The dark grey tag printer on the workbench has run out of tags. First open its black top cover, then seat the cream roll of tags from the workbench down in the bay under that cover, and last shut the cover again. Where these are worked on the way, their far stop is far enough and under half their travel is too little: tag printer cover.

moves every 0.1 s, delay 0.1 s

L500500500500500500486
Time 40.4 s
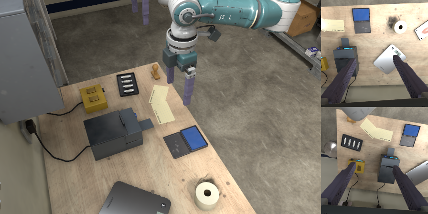C549 R484612450500600500545500411080e469573500 L514623373500600500545500411080e567572387

R497500507 L494504504499500503500
R494500519500502500500 L485511511497501507500
R491500527 L475519519495501511500
R491500527500502500500e486500524 L467524525493501514500
R493500519 L462527528492501517500
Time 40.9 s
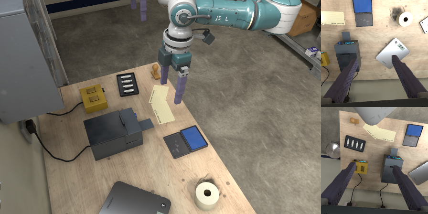C549 R481612459500600499543500410080e465574507 L505630379488599493544500410066e568574387

L460528530492501518500
R500500502 L461528530492502518500
L460528531492502519500
L461527531492502519500
L460527531492502518500
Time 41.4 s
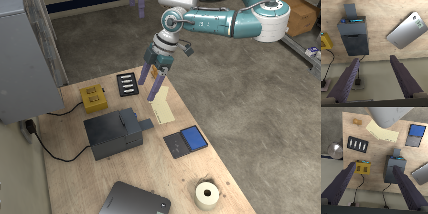C549 R481612461500600500543500410080e463574510 L486643393459589480542499409066e562579387

L461526531493502518500e466518504
L463524529493502517500e466523507
L469520525494501515500e470524509
L476516519495501512500
L485509511497501508500
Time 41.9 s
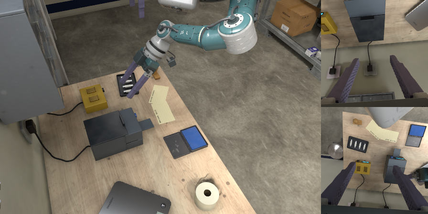C549 R481612461500600500543500410080e463574510 L470654407437573473540500408066e547590390

L493504505
hold
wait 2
R500502500 L500502499
R500507500e500508500 L500507499e499507500
R500514500e500515500 L500514500e499515500
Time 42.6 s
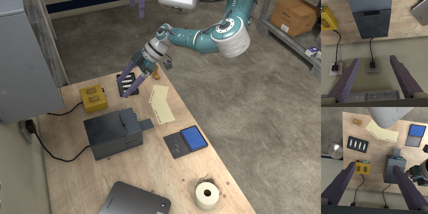C549 R481613461500600500543500410080e463575510 L468656408435571473539500408066e545592391

R500521500e500522499 L501521501e499522500
R500526500e500526500 L500526500e500526501
R500531500e499528500 L500531500e499528502
R500527500e499525501 L500528500e499525501
R500524500e500523500 L500524500e499523500
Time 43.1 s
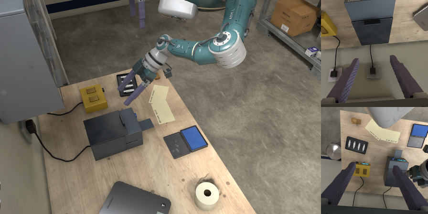C549 R481625461500600500543500410080e463587510 L468668408435571473539500408066e545604391

R500523500e500524500 L500523500e500524500
R500524500e500524500 L500523500e500524500
R500525500e500524500 L500524500e500525500
R500524500e500524500 L500524499e500525500
R500524500e500525500 L500524500e500525500
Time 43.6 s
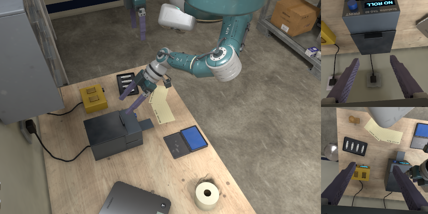C549 R481637461500600500543500410080e463599510 L468680408435571473539500408066e545616391

R500525500e500525500 L500525500e499525500
R500523500e500524499 L500523500e499524500
R500518500e501521499 L500518500e500522499
R500510500e501514498 L500510500
R500504500e500506500
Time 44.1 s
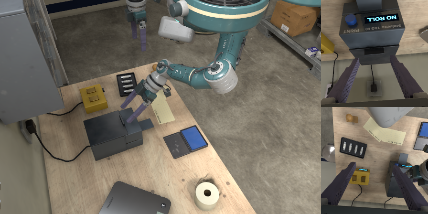C549 R481648461500600500543500410080e464610509 L468690408435571472539500408066e545627390

hold
hold
hold
hold
L495508498499499500500
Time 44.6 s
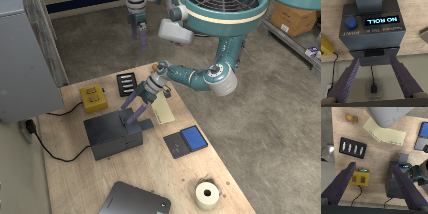C549 R481648461500600500543500410080e463610509 L468691408435571473539500408066e545627391

L490514495
L487516495
L489512495
L493508498
L497503499
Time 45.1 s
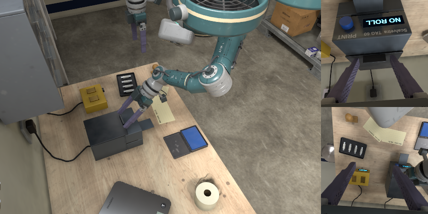C549 R481648461500600500543500410080e463610509 L463696406435571471540500408066e542630393

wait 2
L500500500500500500460
L500500500500500500460
L500500500500500500460
hold
L500500500500500500460
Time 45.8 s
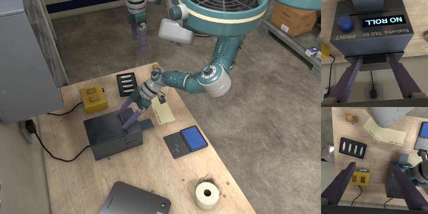C549 R481648461500600500543500410080e463610509 L463697406435571471540500408054e542630393

L500500500500500500460
L500500500500500500490
L500500500500500500490
L500499500500500499490
L499497500501500497500
L499495500502500495500
L499493499502500494500
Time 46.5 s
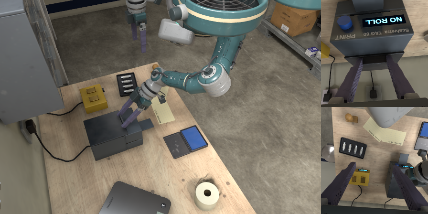C549 R481648461500600500543500410080e463610509 L463696406436572472540500408050e541629393

L498491499502500495500
L499490499502500495500
L498487499503500494500
L497483498504500491500
L496477498505500489500
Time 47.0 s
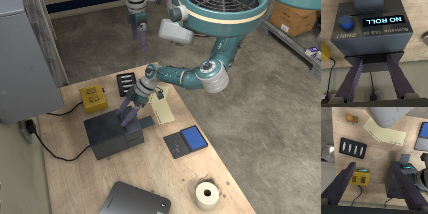C549 R481648461500600500543500410080e463610509 L463693405445580476540500408050e538623392

L495476497505500487500
L494478497505500488500
L494483497504500490500
L496487499503500494500
hold
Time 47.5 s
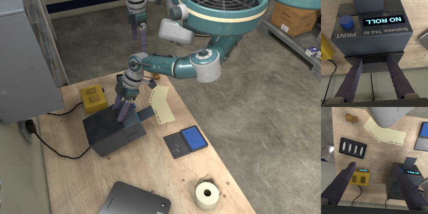C549 R481648461500600500543500410080e463610509 L460685405463592484539500408050e532616395

hold
hold
R498505496497497502460e498497505 L493501496
R496510492494494504460e497496508 L486504493e487502508
R494514488491490506460e495498512 L484507493e485504509
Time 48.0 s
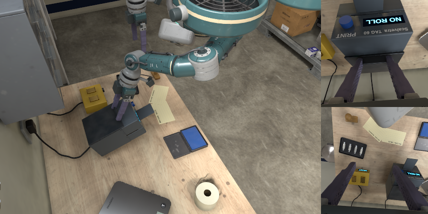C549 R480649461498600498545499411080e463609511 L459685404464592484539500408050e530617396

R493517486488488507500e495500513 L490509495e489504507
R494519485487487508500 L501511500e497506502
R494519485487487509460 L510511504e503505498
R494518484487487509460 L515512506e506504496
R493518484487487508460 L515511505e506504496
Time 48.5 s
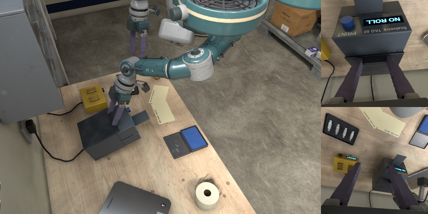C549 R478658454488597477563489423050e460612517 L457691403463592484540500408050e530619396

R494518485487486508460 L514509506e505504497
R494518485487486508464 L512507505501499498500e504504498
R494518485487486509500 L510506504e502503499
R494518484487487509500 L509506503e502502499
R495517485488487508500 L505506501500500499500
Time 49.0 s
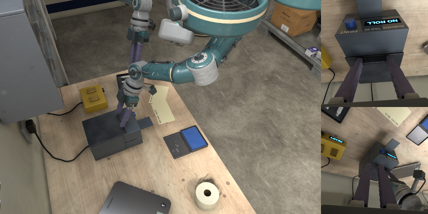C549 R475667446483587453581485443005e459621524 L463696406464592484540500408050e533621395

R496517485487487508500 L502500500
R495517485487487508500
R496517485487486509500e504525517
R496517485487486509500
R496517486487487509500
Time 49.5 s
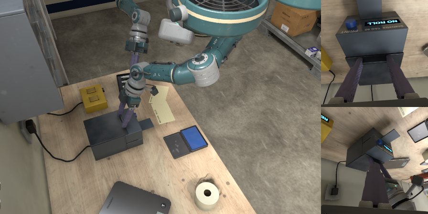C549 R473676439485572432593487466000e461632532 L463697406463592484540500408050e533622395

R497517486487487508500
R497517486488487508500
R497518483488487508500e509520504
R497520479488487508500e512523498
R498522471491491505500e513522484
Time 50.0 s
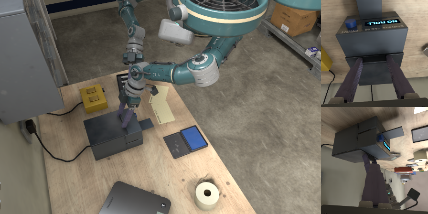C549 R471685431493555416599496490000e465642534 L463697406464592484540500408050e533622395

R498522465495495503500e513517470
R499518466e511511467
R499513474e509505472
R500507485e505502483
Re502501493
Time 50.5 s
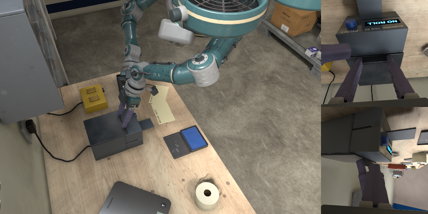C549 R470694417497549413600500497000e469647522 L463697406464592484540500408050e533622395

hold
hold
hold
R499505493
R499509488
R500510487
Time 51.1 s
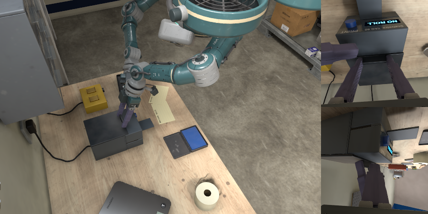C549 R470695415497549413600500497000e470647519 L463697406464592484540500408050e533622395

R500510491
R500510495
R500508497 L501498500
R500509501 L500494500
L500490500
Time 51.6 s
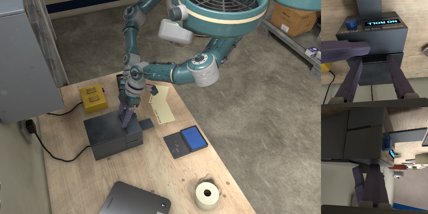C549 R470698411497547412600500497000e473648516 L463697406464592484540500408050e533622395

R500509503502500500500 L499485499
L497481499
L496482499e498490500
L494480498e498489500
L493479497e496488501
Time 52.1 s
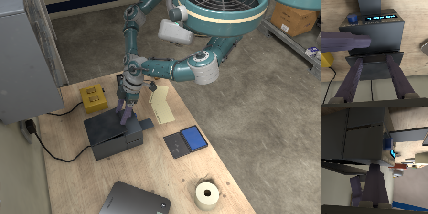C549 R470698411498546411600500498000e473648516 L462690406465593485541500409050e532617395

L492481497
L494487498
hold
hold
hold
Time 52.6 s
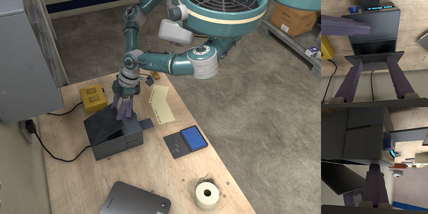C549 R470698411498546411600500498000e473648516 L460684405465593485540500409050e531615395

L499503500499501501512
hold
hold
L499502500
hold
L501501501499500500500
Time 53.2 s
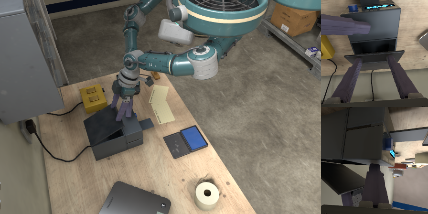C549 R470698411498546411600500498000e473648516 L459684404464592485540500408062e531615395

L506499503498500502500
L515495506497499506500
L521496507496499510500
L521502506495499513500
L517510504494500513500
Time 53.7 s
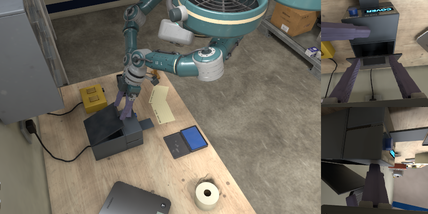C549 R470698411498546411600500498000e473648516 L465683406456587480541499409062e539616391

L513516500494500513500
L504519496494500513500
L492519493494500514500
L482507492495501512500
L476488490497501509500e494499502
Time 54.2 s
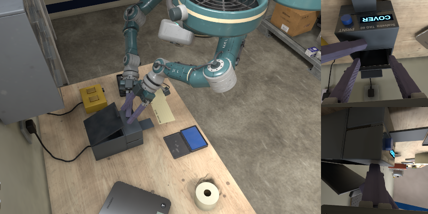C549 R470698411498546411600500498000e473648516 L467690404438573471541499409062e544625390

L473471489498500505500e491487501
L470463488498500503500e489481501
L467463486e486480503
L463467484e481480506
R500503506502501500500 L460473483500500501500
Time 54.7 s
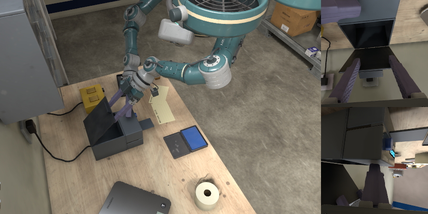C549 R470698411498546411600500498000e473648516 L452676398433567469541499409062e538617392

R500494509501501500500 L458481482
R500485515500500500500 L461488484
R500477522 L466494485
R500479526 L473499488
R501484524 L477503490
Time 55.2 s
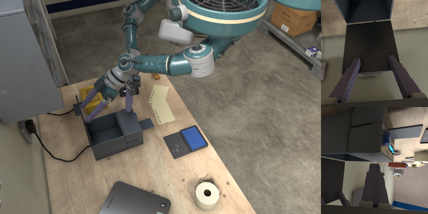C549 R470692418497547412600500497000e468647526 L434669390432567470541500409062e526615398

R500489515 L483503492
R500495507 L491502495
L498501498
R501500500
hold
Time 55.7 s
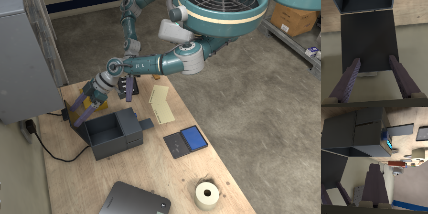C549 R470688423498547412600500497000e467646530 L428670388432567469541500409062e523617402

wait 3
L501501500
hold
L500501499
hold
hold
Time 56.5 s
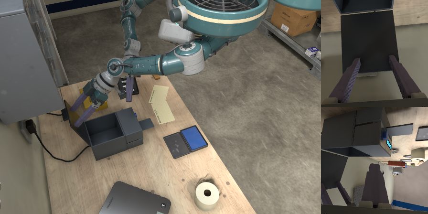C549 R470688423498547412600500497000e467646530 L428670387432567469541500409062e523617401

R500494510500500500540 L514500499501497499518
R501487520500500500540 L529501496502494499500
R501480531500500500540 L545502493503490498500e530492478
R501477535500500500540 L552503490503488498500e534492478
R500475538500500500540 L555507486504486498500
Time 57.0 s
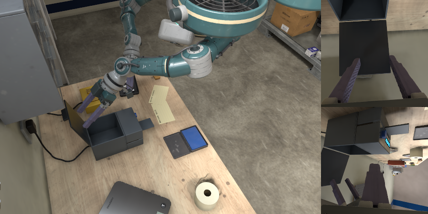C549 R471682432498547412600500497004e465642541 L440670386436569465549501413065e533614394

R501475539500500500540 L556512482504484497500
R501475538500500500540 L555515479505483497500
R501476535500500500540 L554517478505482497500
R501481529500500500540 L555518477505482496500
R500486521500499499536 L554517478505482496500
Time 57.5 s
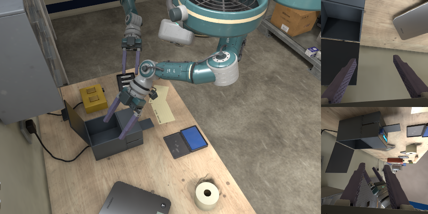C549 R471670450497547412600500497049e465632559 L467677377450574455571505429080e550616388

R500493511 L554517477505483496500
R500497504 L554518478505483497500e531500497
L554517478505483497500
L553517479505482497500
L554517479505482496500
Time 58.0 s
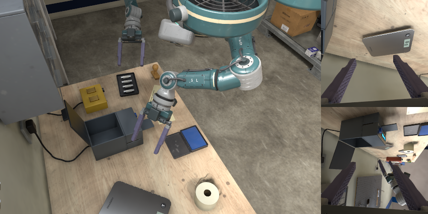C549 R471668454498547412600499498080e466630562 L494685366468580450588506453080e565617387

L553517479504483496500
L553518479504483497500
L552519480504483497500
L551521481505483497500
L549522481505484497500
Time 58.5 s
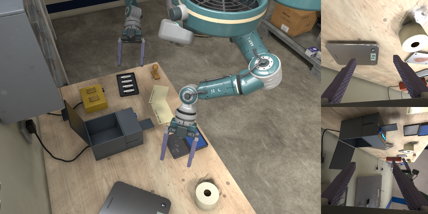C549 R471668454498547412600499498080e466630562 L519694356487585449598504481080e578618389

L546523483504485497500
L542522484503487498500
L534519488503489498500
L526515491502492498500
L513508495501495499500
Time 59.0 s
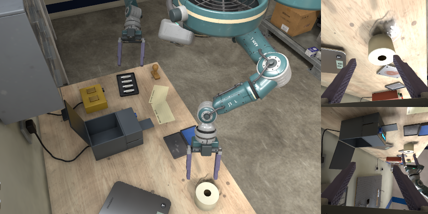C549 R471668454498547412600499498080e466630562 L540704348501589454600500504080e582618390

hold
L500500499
hold
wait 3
L499499501
hold
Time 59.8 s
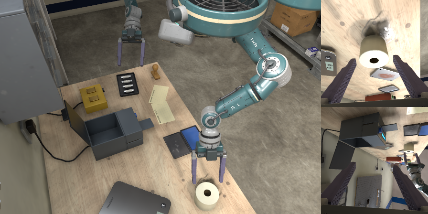C549 R471668454498547412600499498080e466630562 L542705348503589454600500506080e582618390

hold
hold
L500509494
L501519488500501500500
L500525484
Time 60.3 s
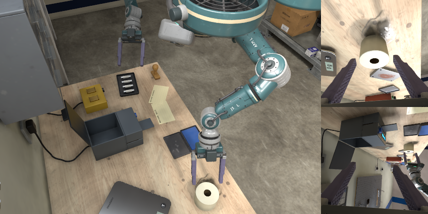C549 R471668454498547412600499498080e466630562 L542708345503589454600500506080e579619389

L501525484
L500521486
L501516490e485506498
L501509495
hold
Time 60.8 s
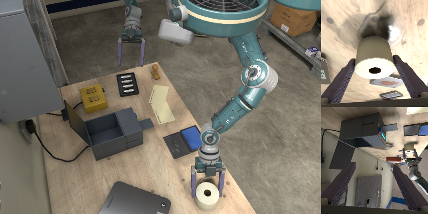C549 R471668454498547412600499498080e466630562 L542718340503589454600500505080e571623388

L500500500501500500500
L500500500
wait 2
L500500500500500500460
L500500500500500500460
L500500500500500500460
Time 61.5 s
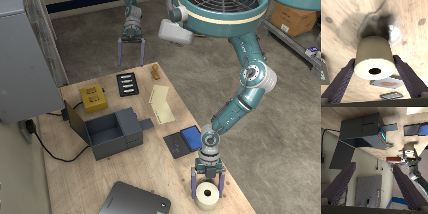C549 R471668454498547412600499498080e466630562 L542718340502589455600500506080e571623388

hold
hold
hold
L499493501
L498479502500502500500
L492464504500505500500
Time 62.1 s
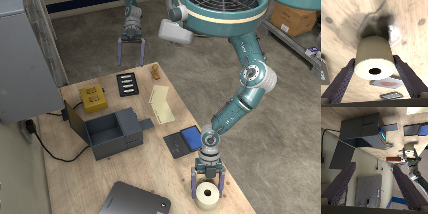C549 R471668454498547412600499498080e466630562 L542716340502589455600500505079e573622388

L484452508500509500500
L476449513500512500500
L472448515500514500500
L468454518500516500500
L461461522500518500500
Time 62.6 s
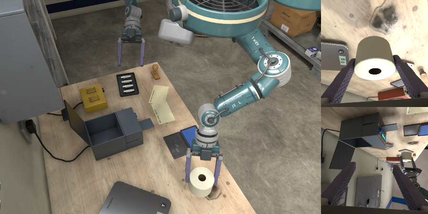C549 R471668454498547412600499498080e466630562 L533693345495589455599500488079e583616390

L454472527500519500500
L449483530500519501500
L447492532500519501500
L447498533500519500500
L446499533500519500500e463497493
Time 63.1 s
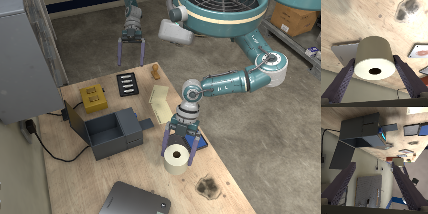C549 R471668454498547412600499498080e466630562 L509683359481589459590500457079e573616388

L447500532500519500500e462495496
L448499532500519501500
L448500533500519501500
L448500533500518501500
L447499533500518500500
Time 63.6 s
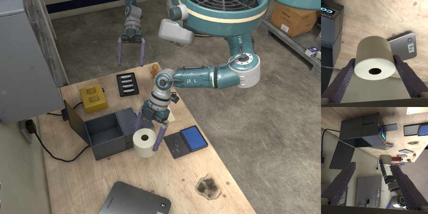C549 R471668454498547412600499498080e466630562 L483683375469589467572500431079e553615387

L447499533500519500500
L447499534500519501500
L449500532500518501500
L451502531500516501500e460502520
L458505526500512500500
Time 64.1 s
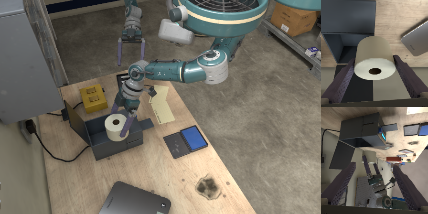C549 R471668454498547412600499498080e466630562 L458684391460589479547500412079e532617395

L469507519
L480507512500502501500
L491503505
hold
hold
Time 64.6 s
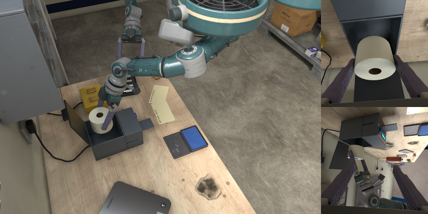C549 R471668454498547412600499498080e466630562 L446687399458589482540500408079e524619400

hold
hold
hold
L501499498
hold
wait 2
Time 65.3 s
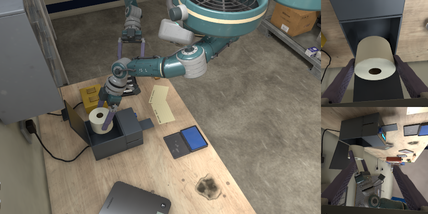C549 R471668454498547412600499498080e466630562 L446686398458589482540500408079e524619400

L499514500
L499530501
L500546501
L500549500
L501547500
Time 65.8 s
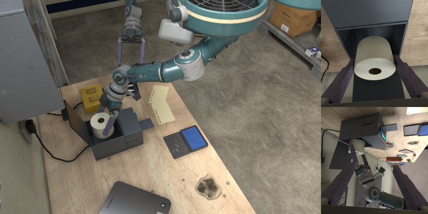C549 R471668454498547412600499498080e466630562 L446699398458589482540500408079e522627404

L500540500
L500528500
L500518500
L500509500
hold
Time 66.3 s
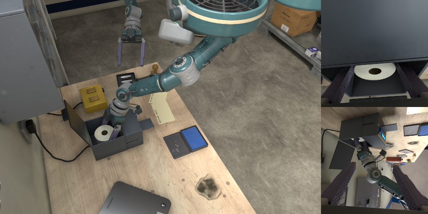C549 R471668454498547412600499498080e466630562 L446715398458589482540500408079e521636409

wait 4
L499499500
hold
hold
hold
L499500500500500500510
hold
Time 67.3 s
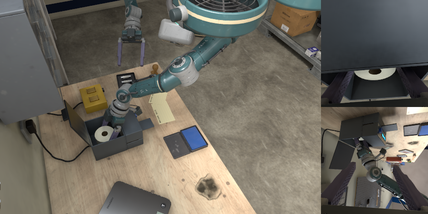C549 R471668454498547412600499498080e466630562 L446715399458589482540500408079e520636410

L501497501
L504492502e503490492
L507485502
L509480503
L511475504
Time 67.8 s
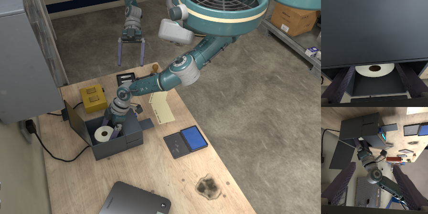C549 R471668454498547412600499498080e466629562 L448711399458589482540500408080e522631405

L513470505
L512470505
L510475505
L507484504
hold
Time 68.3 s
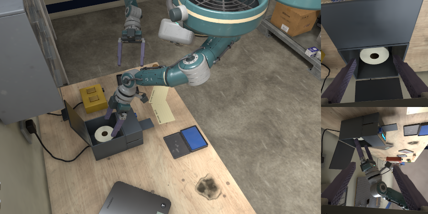C549 R471668454498547412600499498080e466629562 L453698402458589482540500408080e528624398

hold
hold
hold
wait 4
L491488497498500503500
L482475492496500507500
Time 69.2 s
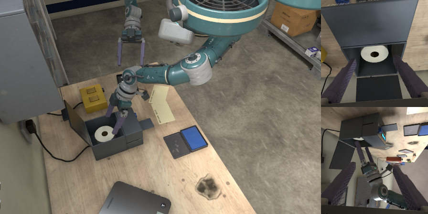C549 R471668454498547412600499498080e466629562 L453696402457588481540500408080e528623398

L471461488495500511500e497485500
L467455485494500514500
L464450485494500515500
L465449484494500515500
L464448484493500515500
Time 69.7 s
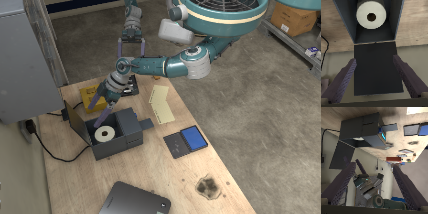C549 R471668454498547412600499498080e466630562 L437674395439575474540500408080e526617398

L464452484493500515500
L463468484494500512500
L465488485496500509500
L478507491e484507515
L495515498
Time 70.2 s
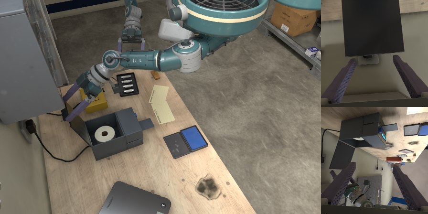C549 R471668454498547412600499498080e466630562 L421662388427561468540500408080e519616405

L519512508501500499500
L538508516501500497500
L550514522502500495500
L553523523
L551533522503501494500e527508484
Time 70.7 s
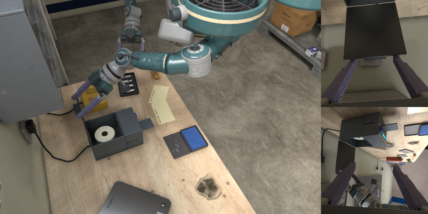C549 R471667454498547412600500498080e466629562 L436662394427560467541500409080e531616395

L548543521503501493500e522512489
L542549518503500492500e515515494
L535541515502500495500e513516496
L529543512502500495500e509518499
L523546510502500496500e506520501
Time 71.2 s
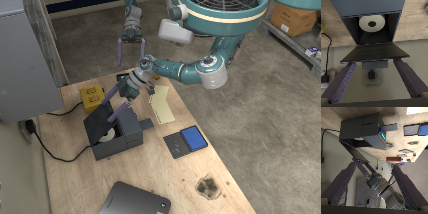C549 R471668454498547412600499498080e466629562 L455683402432567470540500408080e539623392

L515541506e502518503
L508534504
L503526502
L501519501
L503514500
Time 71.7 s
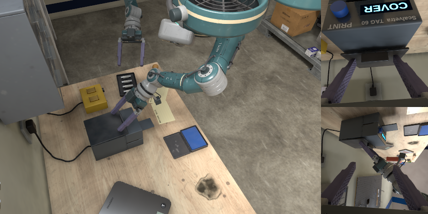C549 R471667454498547412600499498080e466629562 L458696404432568470540500408080e539630394

L505513502501500497500
hold
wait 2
L509501503
L515491506
L522482509502500496500
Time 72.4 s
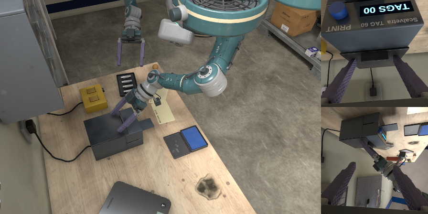C549 R471668454498547412600499498080e466630562 L460697405434569471540500408080e541630393

L525475511502500496500
L531477513503500494500
L532481514503500493500e512483493
L527486511502500493500
L521489509502500495500
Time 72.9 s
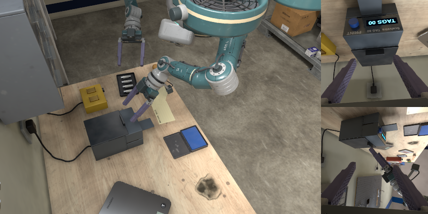C549 R471668454498547412600499498080e466630562 L473686411440575474540500408080e547623389

L512494505
hold
hold
hold
hold
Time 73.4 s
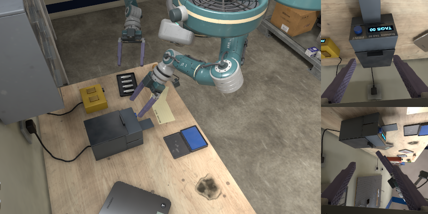C549 R471668454498547412600499498080e466630562 L477684412442578475540500408080e549622389

hold
hold
hold
hold
hold
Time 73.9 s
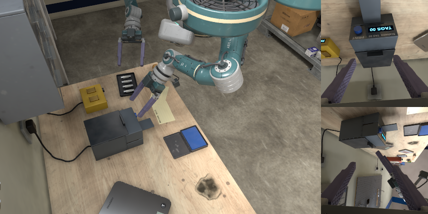C549 R471668454498547412600499498080e466630562 L477684412442578475540500408080e549622389

done
